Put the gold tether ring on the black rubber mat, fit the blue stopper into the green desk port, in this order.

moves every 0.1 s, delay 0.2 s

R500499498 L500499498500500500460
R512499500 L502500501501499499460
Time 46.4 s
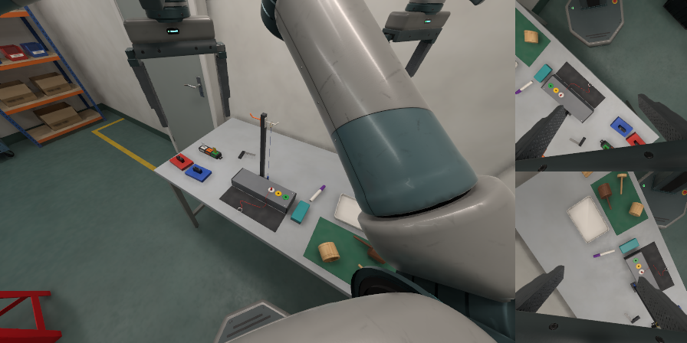C546 R590553375500600500406500466128e517500334 L467553339500600500406500466128e398508295

R531499503 L506502506501498499460e504498501
R548499506 L513506515503495497500e508494501
R559499507 L521511525504492496500e514496505
R563500508 L530515536506489493460e517504511
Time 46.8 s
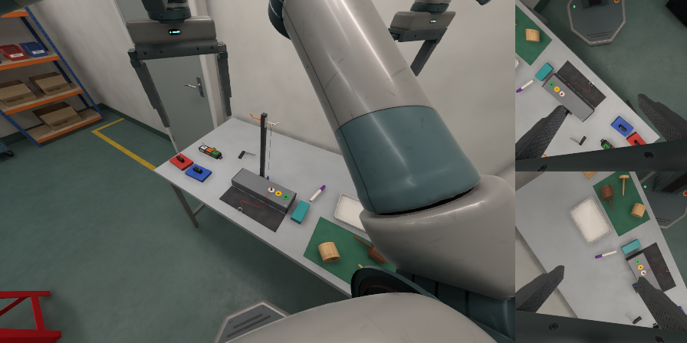C546 R596553376500600500406500466128e520500336 L468554340501600500406501465126e399508295

R563500507 L536519545508487492472
R562499507 L540522550509485490500
R560499507 L542523553510484490500e528526524
R548498505 L542523555511483489500
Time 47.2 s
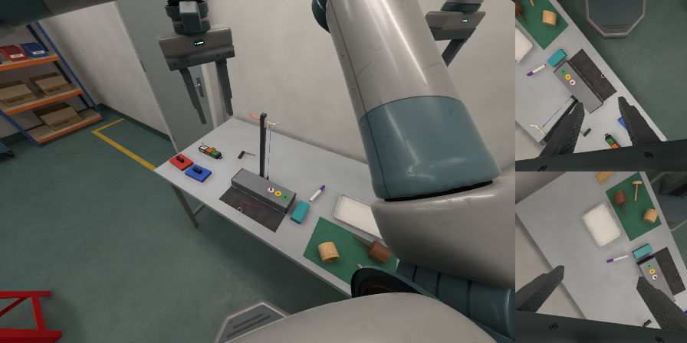C546 R615553379499600499406499466128e538499341 L477559352507599507412510454060e403507298

R530499502 L543522555511483489500
L543522555511483489500
L542522555511483489500
R499498498 L540524554511484490500
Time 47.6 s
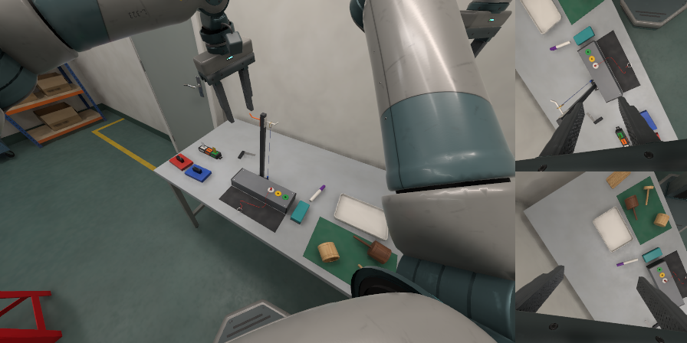C546 R630553381499600499406499466128e554499343 L491567370516597519424524440060e412515305

L539526553511484490500
L535528548510484490500
L529529541509486491500
L520526530508488492500
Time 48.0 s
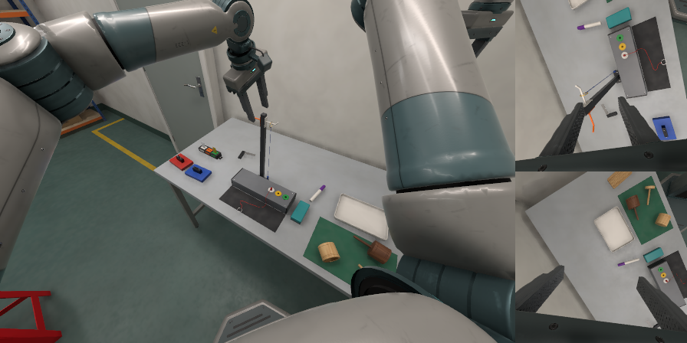C546 R630553381500600500406500466128e555499343 L504575388521592533439539431060e424522310

L513521520506492494500
L506514511504495496500
hold
hold
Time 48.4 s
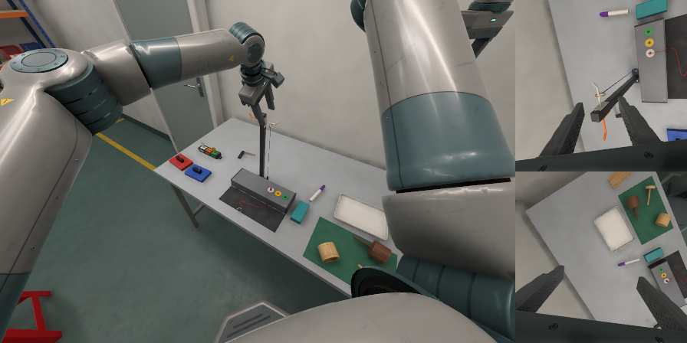C546 R630553381500600500406500466128e555499343 L511583398524588542451548427060e430529313

hold
hold
hold
L499499498
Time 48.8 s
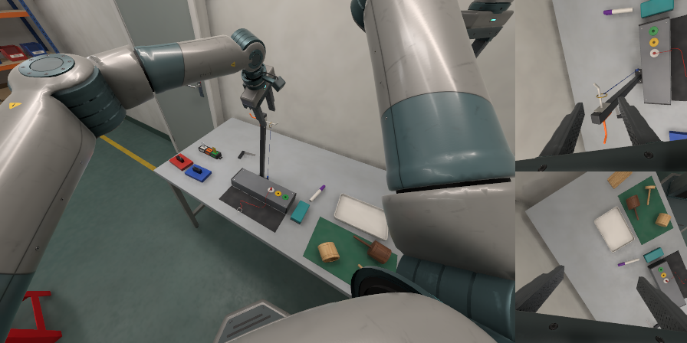C546 R630553381500600500406500466128e555499343 L512585399524587543453550427060e430530314

hold
R499497497 L499498497
R498497497 L498498496
R498497497
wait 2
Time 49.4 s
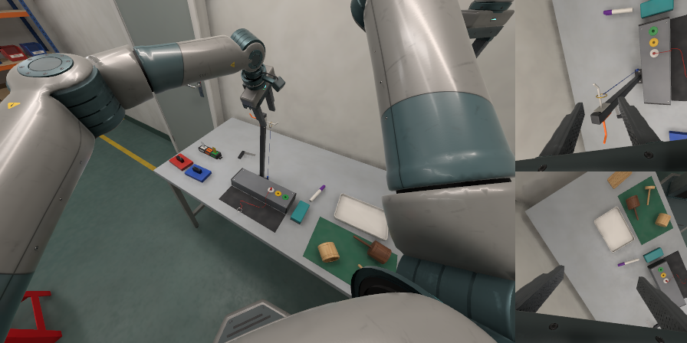C546 R630553381500600500406500466128e555499343 L511585399524587544453550427060e430530314

R499498498
hold
L500499498501500500482
L500501499
L501505501
L503513504
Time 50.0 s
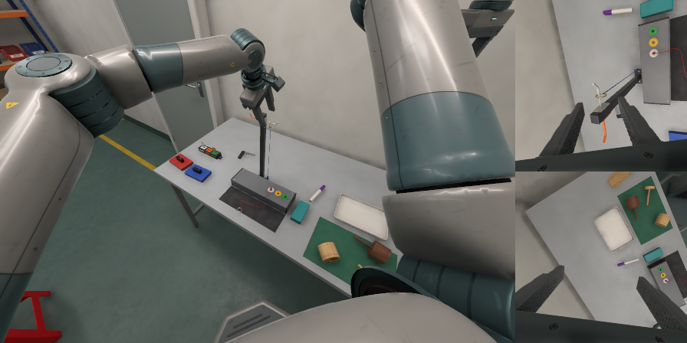C546 R630553381500600500406500466128e554499343 L511585399524587544453550427058e430530314

L506520507
L507524509500499500500
L507524510
L506519509
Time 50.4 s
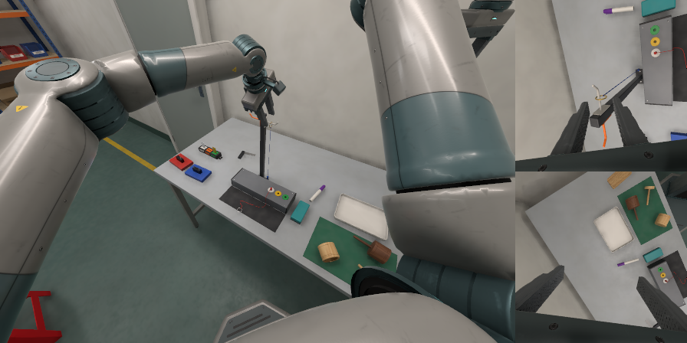C546 R630553381500600500406500466128e554499343 L513588400524586544453550427042e431532315

L504514506
L501508503
hold
hold
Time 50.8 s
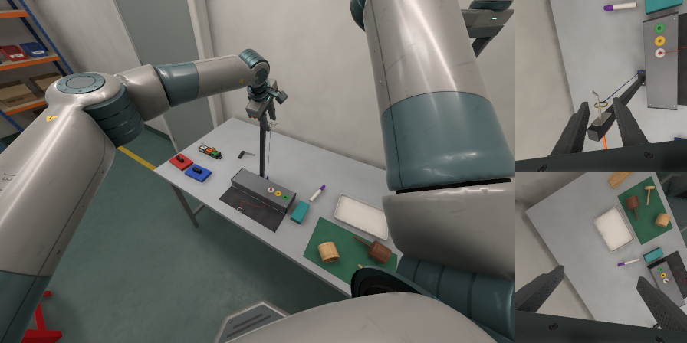C546 R630553381500600500406500466128e554499343 L515595404524587544454550427042e435537316

hold
L500499498500500500460
L500499498500500500460
L499499498500500500460
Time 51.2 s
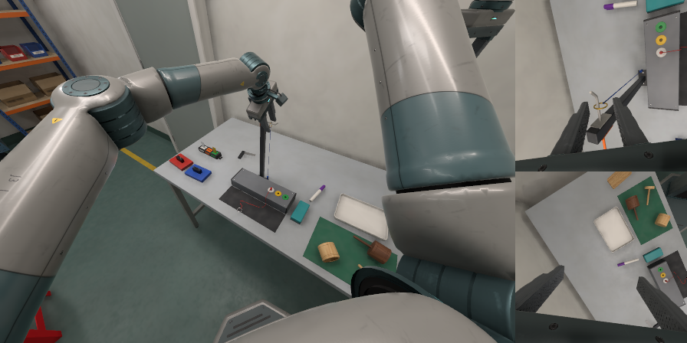C546 R630553381500600500406500466128e554499343 L515597404524586544454550427042e436538316

L499499498500500500490
L499499498500500500490
L499499498500500500490
hold
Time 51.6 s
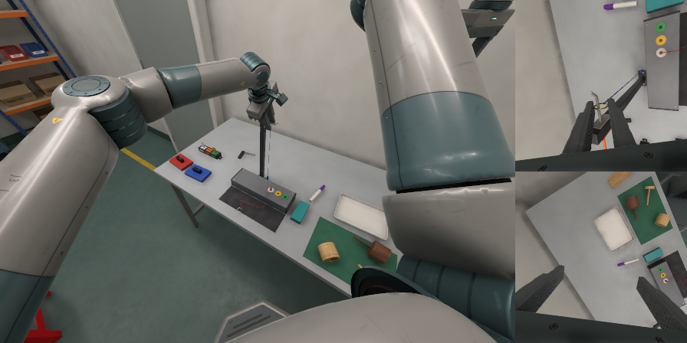C546 R630553381500600500406500466128e554499343 L515597404524587544453550427023e436538316

hold
hold
hold
hold
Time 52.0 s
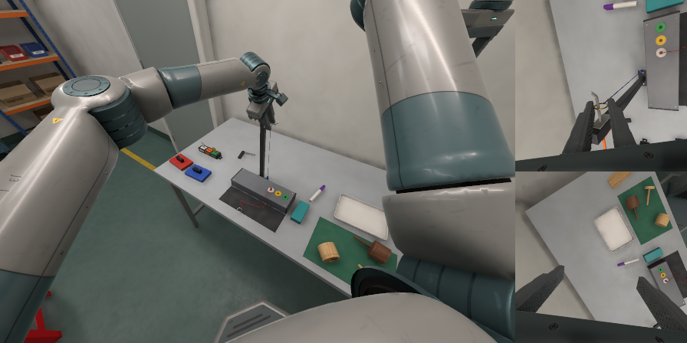C546 R630553381500600500406500466128e554499343 L515597404524587544453550427023e436538316

L506494494
L513488490
L522480484
L526474480500501500500
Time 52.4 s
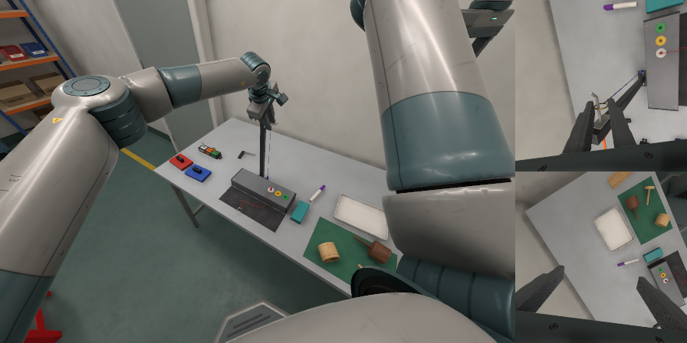C546 R630553381500600500406500466128e554499343 L516596404524587544454550427023e436538316

L518467475501503502500
L506462472501506505500
L495459467502510509500
L491461462502514512500
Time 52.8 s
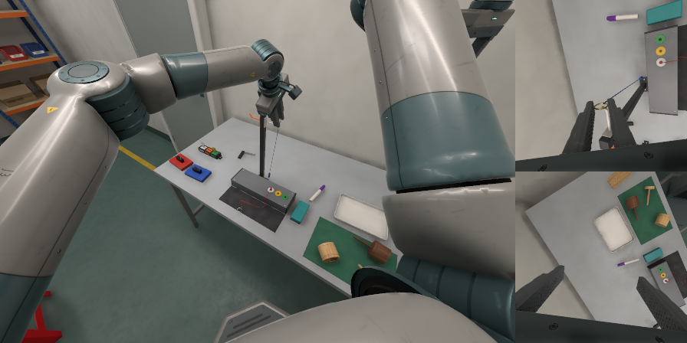C546 R630553381500600500406500466128e554499343 L523588398523587544452550428023e439533315

L496467455503516514500
L504474449503517515500
L512483445503518516500
L514490443503518516500e511472490
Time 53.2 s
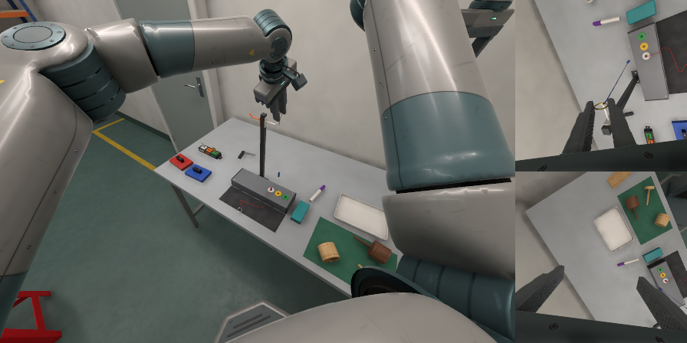C546 R630553381500600500406500466128e554499343 L522576386519588544436545438023e436522312

L511496444503518516500
L504501446503517516500
L495508451503517516500
L489515456503517516500
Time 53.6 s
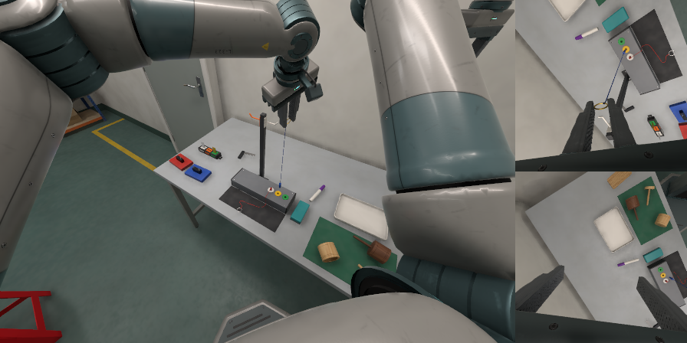C546 R630553381500600500406500466128e554499343 L526573368512589545418534454023e437512309

L485524463503518516500
L484532467503518516500
L486539473503517516500
L489542478503517515500
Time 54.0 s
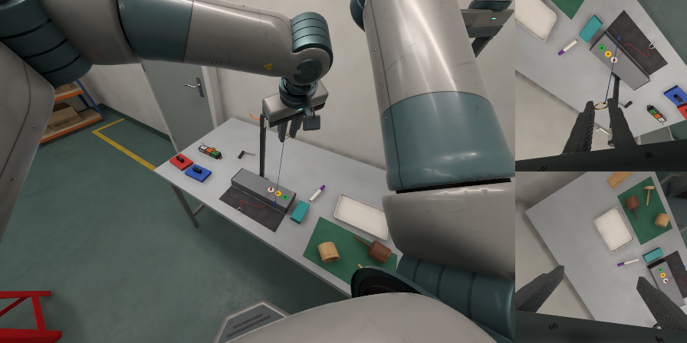C546 R629553381500600500406500466128e554499343 L523578355505588547406519473023e437507307

L493541485503514513500
L496537490502512510500
L498525494501507506500
L499513497
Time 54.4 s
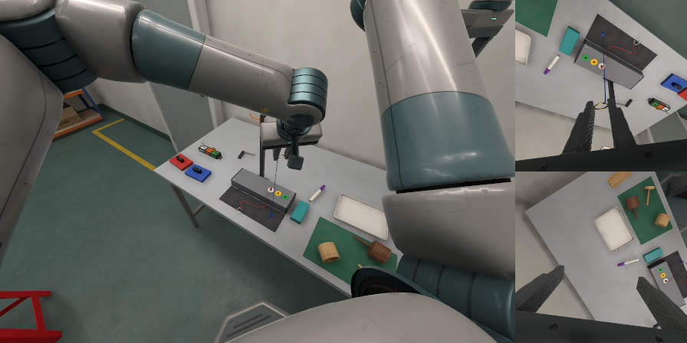C546 R630553381500600500406500466128e554499343 L520592349499587549400504491023e438509307

hold
hold
hold
hold
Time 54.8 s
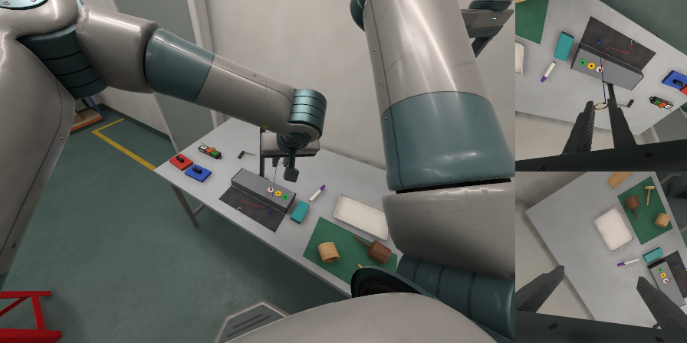C546 R630553381500600500406500466128e554499343 L519597348498587550400500496023e440511309

hold
hold
L500499499
hold
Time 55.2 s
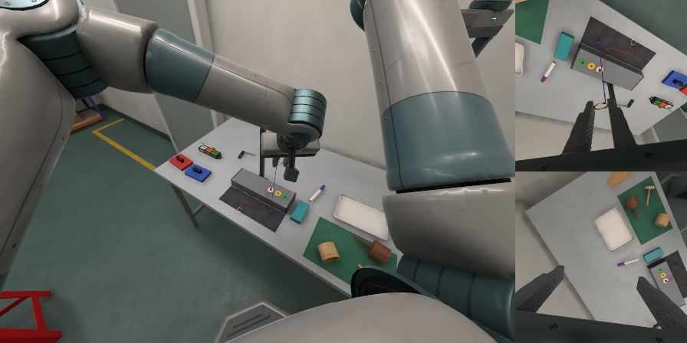C546 R630553381500600500406500466128e554499343 L519597348498587550400500496023e440511309

hold
hold
hold
hold
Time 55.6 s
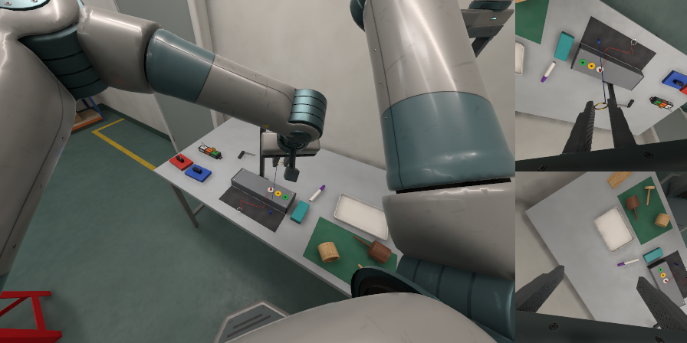C546 R630553381500600500406500466128e554499343 L520597348498587550400500496023e440511309

hold
hold
hold
L499501499
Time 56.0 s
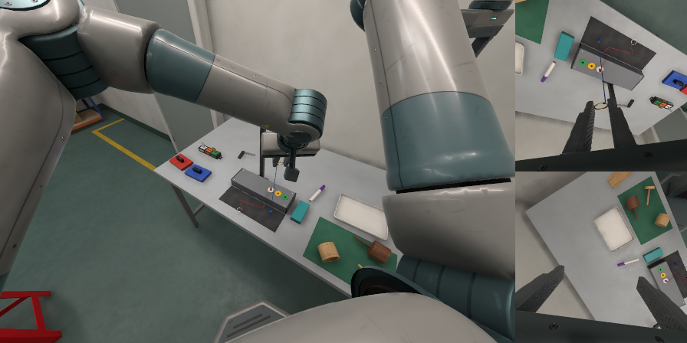C546 R630553381500600500406500466128e554499343 L520597348498587550400500496023e440511309

L499504501
L498509504
L497514506
L496522505
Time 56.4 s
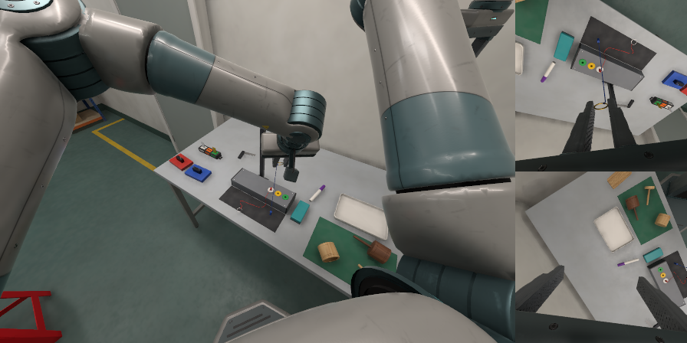C546 R630553381500600500406500466128e554499343 L519598348498587550400500496023e440512309

L494530503
L492540498
L490547496
L489554497
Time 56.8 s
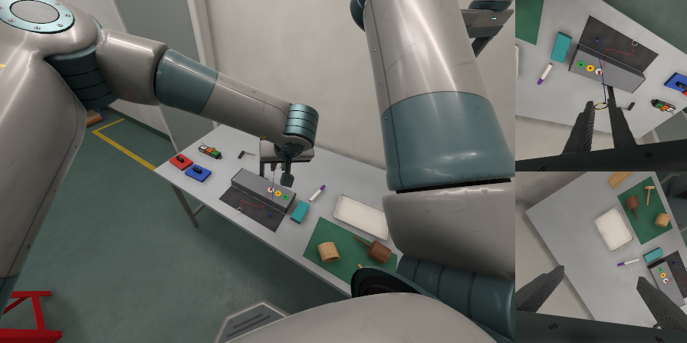C546 R630553381500600500406500466128e554499343 L518606350498587550400500496023e440516311

L488557503
L488559513
L487561521e500541509
L487562527e499543508
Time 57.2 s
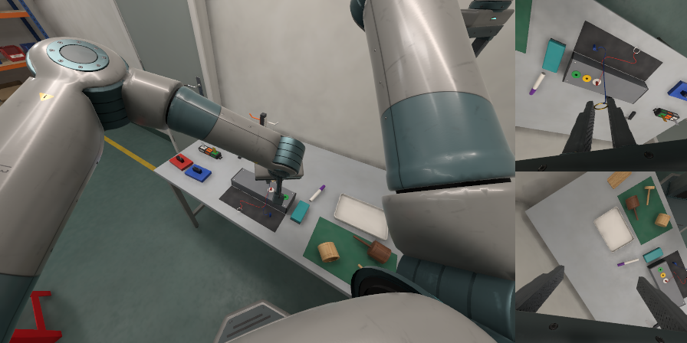C546 R630553381500600500406500466128e554499343 L515623351498587550400500496023e440526314

L485561529e499547507
L481560528e487556505
Re502500500 L475559526e480562503
L469558522e475558500
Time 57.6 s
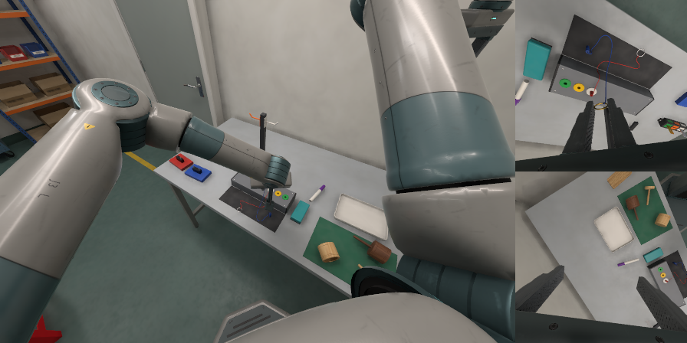C546 R630553381500600500406500466128e554499343 L511643360498587549400500495023e439540317

L466555518
L468553509
L475548500
L484542487
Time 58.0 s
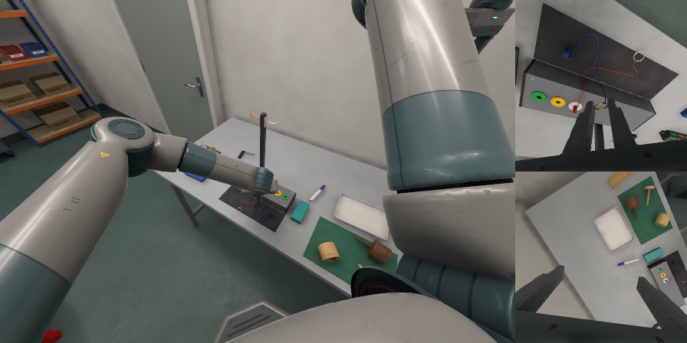C546 R630552381500600500406500466128e555498342 L502662367498587550400500496023e433557317

L491537478
L496531474
L498526477
L499518484
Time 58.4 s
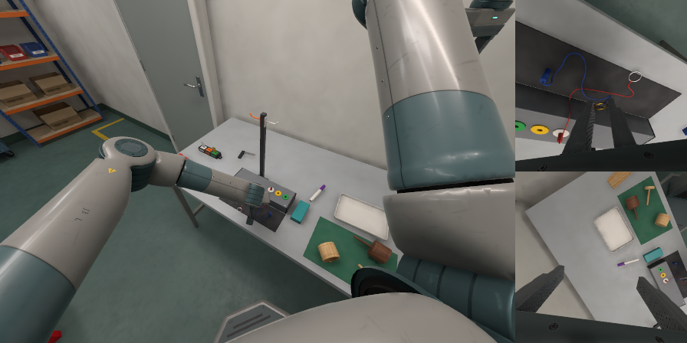C546 R630552381500600500406500466128e555498342 L496676363498587550400500496023e429568316

L499512490
hold
L500502498
hold
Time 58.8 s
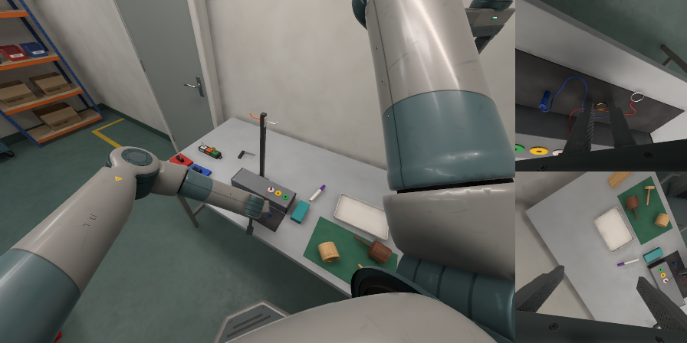C546 R630552381500600500406500466128e555498343 L496682359498587550400500496023e429574315

hold
hold
hold
hold
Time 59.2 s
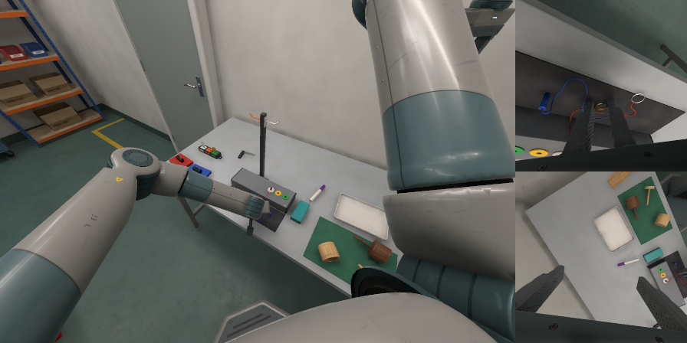C546 R630552381500600500406500466128e555498343 L496683359498587550400500496023e429575315

hold
hold
hold
L499499499500500500516
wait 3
L500495499
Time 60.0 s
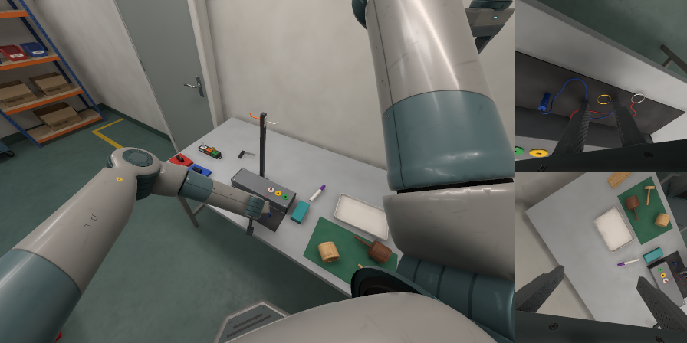C546 R630552381500600500406500466128e555498343 L496683359498587550400500496039e429575315

L500488498
L503479497500499500500
L508470495498496500500
L518469492496491499500
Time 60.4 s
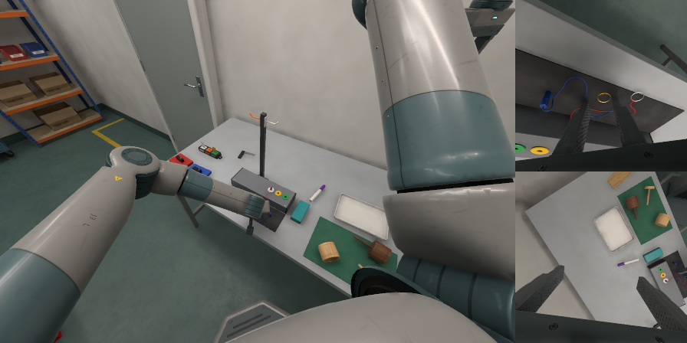C546 R630552381500600500406500466128e555498343 L496681359498587550400500495039e429574315

L529473487493486499500
L538480483491481498500
L543484481490479498500
L540488482490480498500
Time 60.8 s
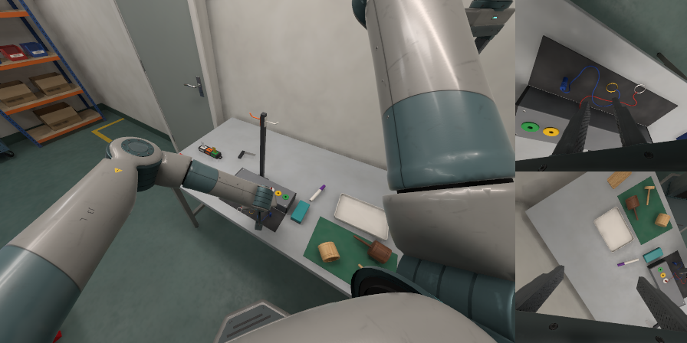C546 R630552381500600500406500466128e555498343 L503672356494589545401501485039e433569316

L531491485492485498500e531512498
L520494489495490499500e518512497
hold
hold
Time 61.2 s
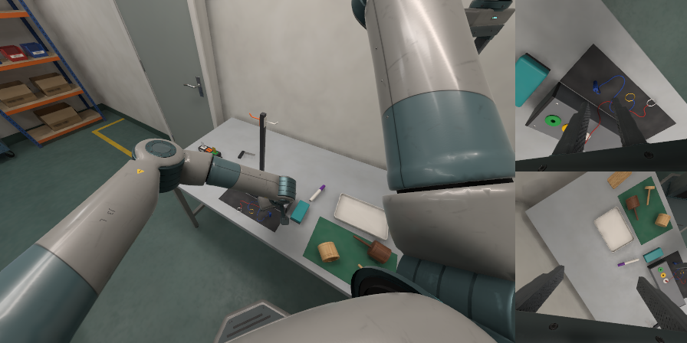C546 R630553381500600500406500466128e554498343 L514669351487593533406500465039e445570317

L501499499500499500500
hold
hold
L500502498500500500490
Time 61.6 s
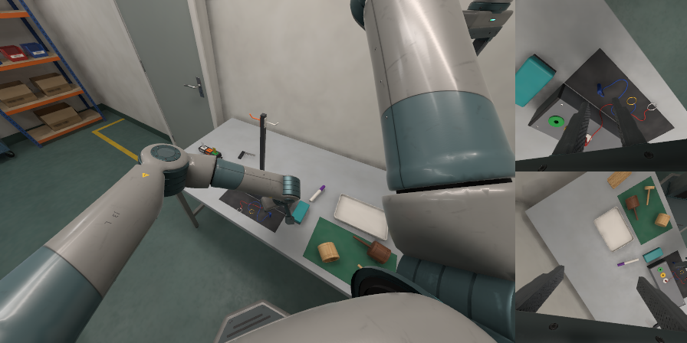C546 R629553381500600500406500466128e554498343 L516669350487594532408500462039e448573316

L499506498500499500500
L499512498500498499500
L499517499500497499500e502522496
L500521499500496500500e502531493
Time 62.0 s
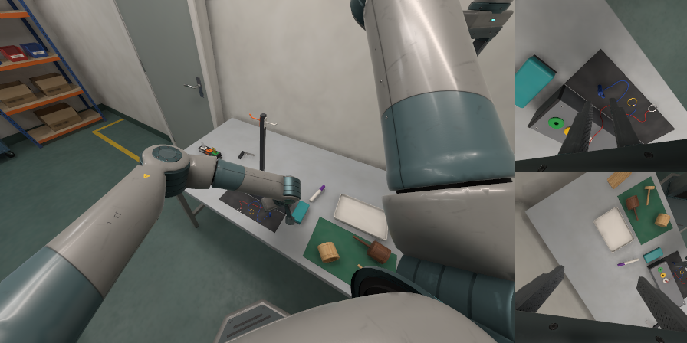C546 R630553381500600500406500466128e554498343 L516670350486594531408499461029e448573316

L499523499500495500500e504531493
L499519499e504524494
L499514499501497500500
hold
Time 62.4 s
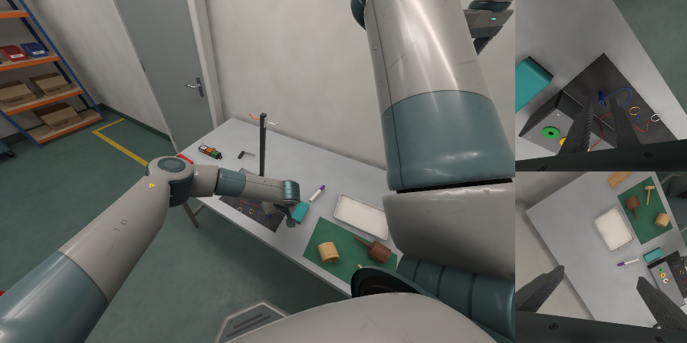C546 R630553381500600500406500466128e554498343 L517677350485594530410500457029e449581314

hold
hold
hold
L500499498500500500470
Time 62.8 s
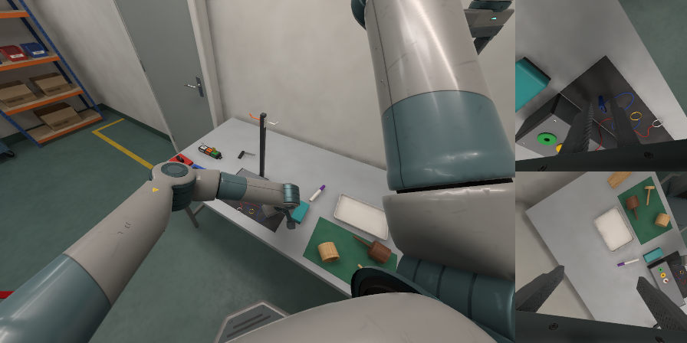C546 R630553381500600500406500466128e554498343 L516680351485594531411500455029e449584314

hold
hold
L499499499
L499496499500501500500
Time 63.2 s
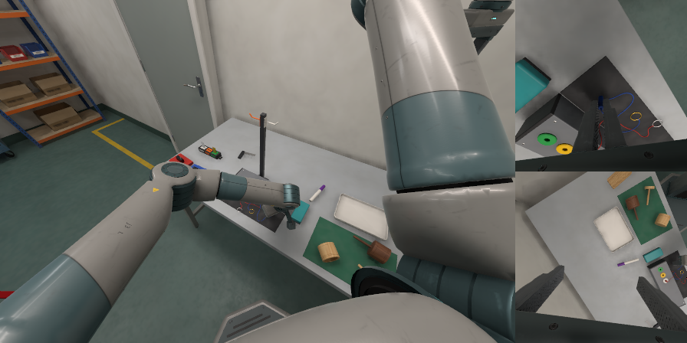C546 R630553381500600500406500466128e554498343 L517680350485594531411500455009e450584314

L499491499500503500500
L500480499500505500500
L500468499500509500500
L501459501500512500500
L503456503500515500500
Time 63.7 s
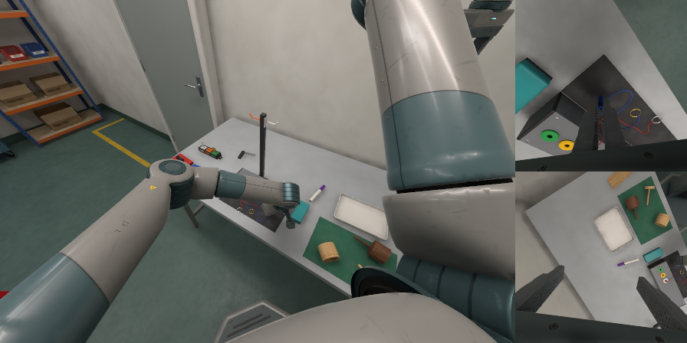C546 R630553381500600500406500466128e554498343 L517676350486594531409500459009e449583314

L509461508500517500500
L517471516500520500500
L525481524500522500500
L531489530500523500500
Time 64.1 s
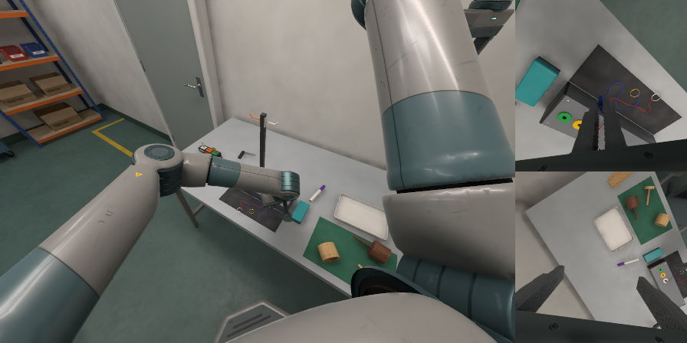C546 R630553381500600500406500466128e554498343 L518663352491594533403500475009e445573316

L533494532500524500500
L533498532501524499500
L529501527501521499500
L522506521501517499500
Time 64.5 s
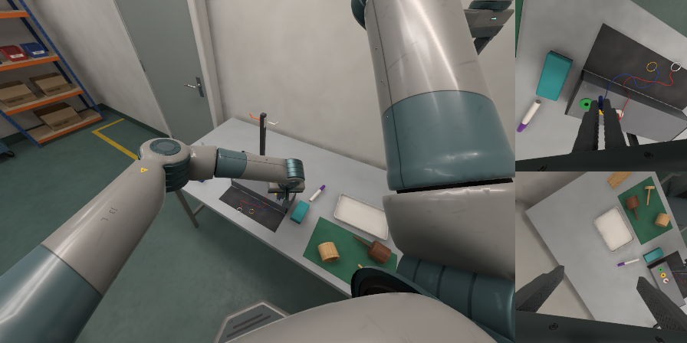C546 R630553381500600500406500466128e554498343 L528660362499594533400499500009e450569317

L514508513501513499500
L507509506
L502506502501505500500
hold
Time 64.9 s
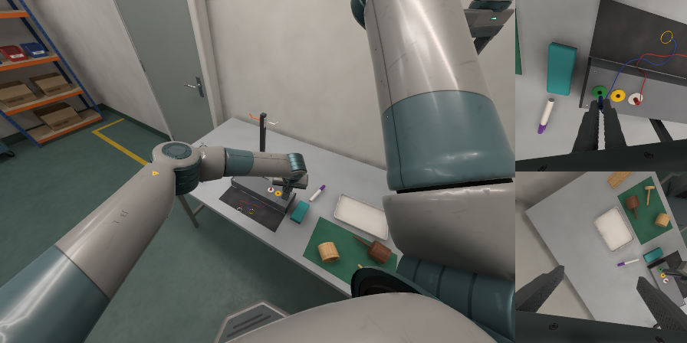C546 R629553381500600500406500466128e554498343 L535662369507594533402500519009e455571316

hold
L500500498500500500500
hold
hold
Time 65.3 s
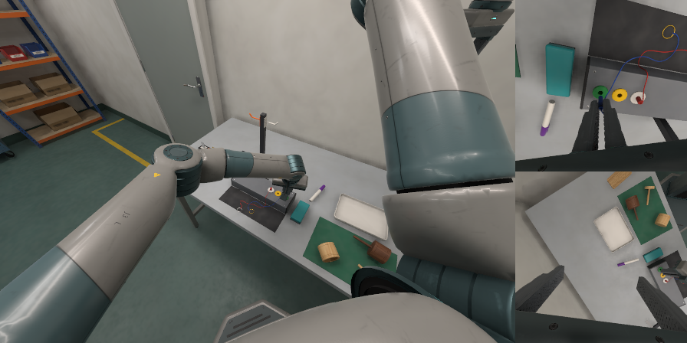C546 R629553381500600500406500466128e554498343 L536664369508594534402500522009e456572316

hold
L498500499
L498501499
L498504499
L499506498
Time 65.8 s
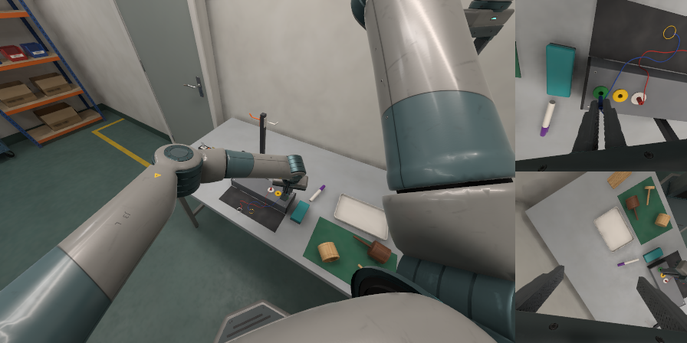C546 R629553381500600500406500466128e554498343 L536664369507594533402500522009e456573316

L499509498
L499510498
L499511499
L499511499
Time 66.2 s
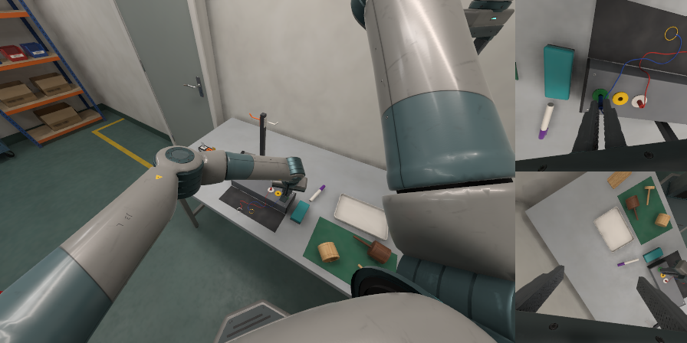C546 R629553381500600500406500466128e554498343 L535666369507594533402500522009e456574315

L499512498
L499513499
L499511499
L499510499
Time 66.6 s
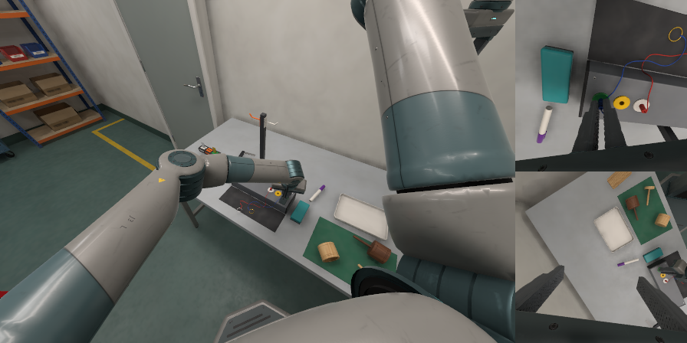C546 R629553381500600500406500466128e554498343 L535670370508594534402500522009e457576315

L499507498
hold
hold
hold
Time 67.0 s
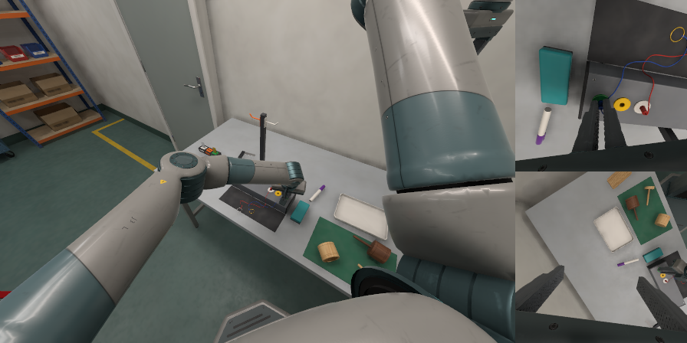C546 R630553381500600500406500466128e554498343 L536671370508594534402500522009e457577315

hold
L499506498
L499505498
L499502498
L499500498
L499498498
hold
L499497498
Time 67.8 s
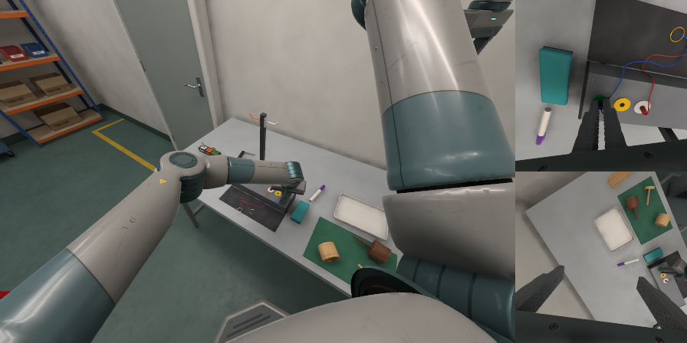C546 R630553381500600500406500466128e554498343 L535671370508594534402500522009e457577315

hold
hold
L499497498500500500531
hold
hold
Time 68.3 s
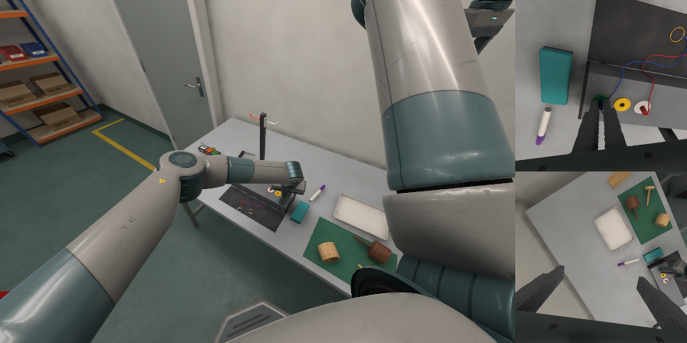C546 R629553381500600500406500466128e554498342 L535671369508594534402500522009e457577315

hold
L500497499
L500493499
L499484498
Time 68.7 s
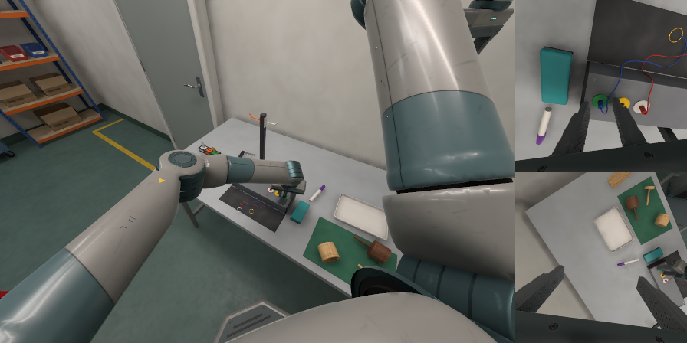C546 R629553381500600500406500466128e554498343 L535670369508594534402500522040e457576315

L497474496
L495462492
L492452487
L490446483
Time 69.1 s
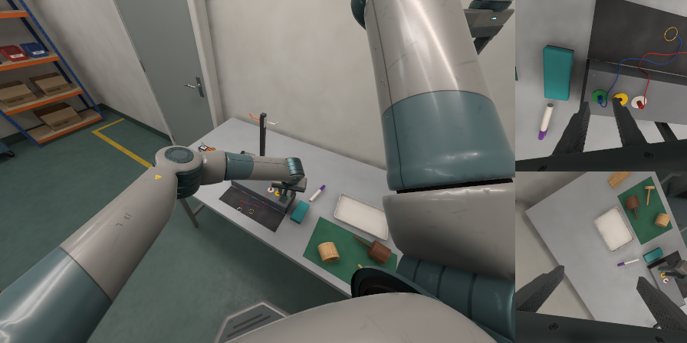C546 R629553381500600500406500466128e554498343 L535665369507594534402500522040e456574315

L487445480
L488451481e480471503
L490462484
L494475489
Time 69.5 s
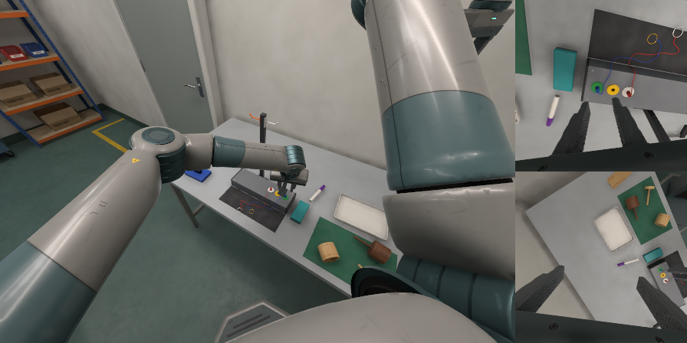C546 R629553381500600500406500466128e554498343 L532648364508594534402500522040e449562317

L497486494
hold
hold
hold
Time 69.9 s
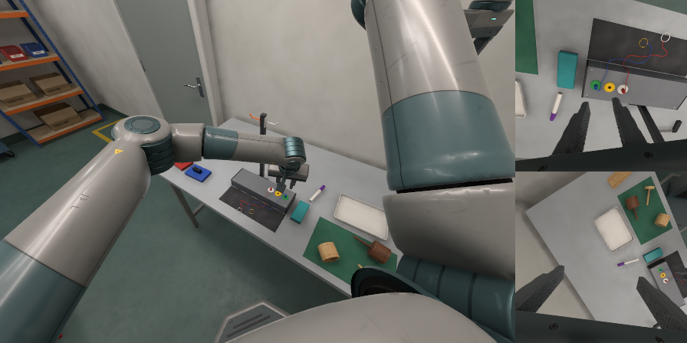C546 R630553381500600500406500466128e554498343 L530640361508594534402500522040e445556318

hold
hold
hold
hold
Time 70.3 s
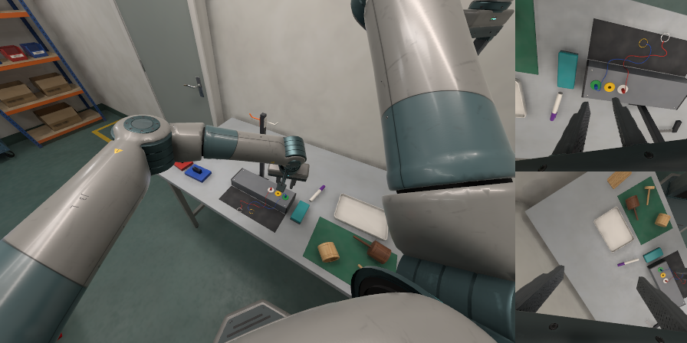C546 R630553381500600500406500466128e554498343 L530640361507594533402500522040e445556318

hold
hold
hold
hold
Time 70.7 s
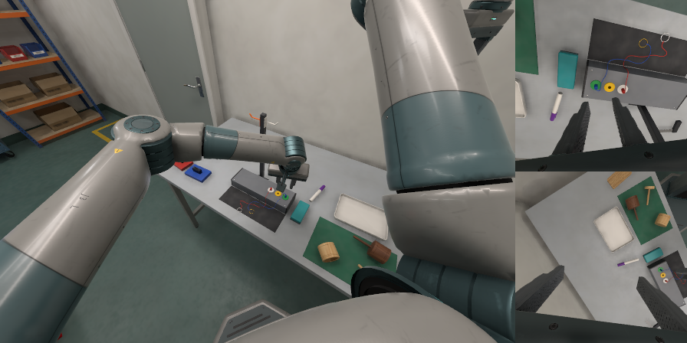C546 R630553381500600500406500466128e554498343 L530640361507594533402500522040e445556318

done
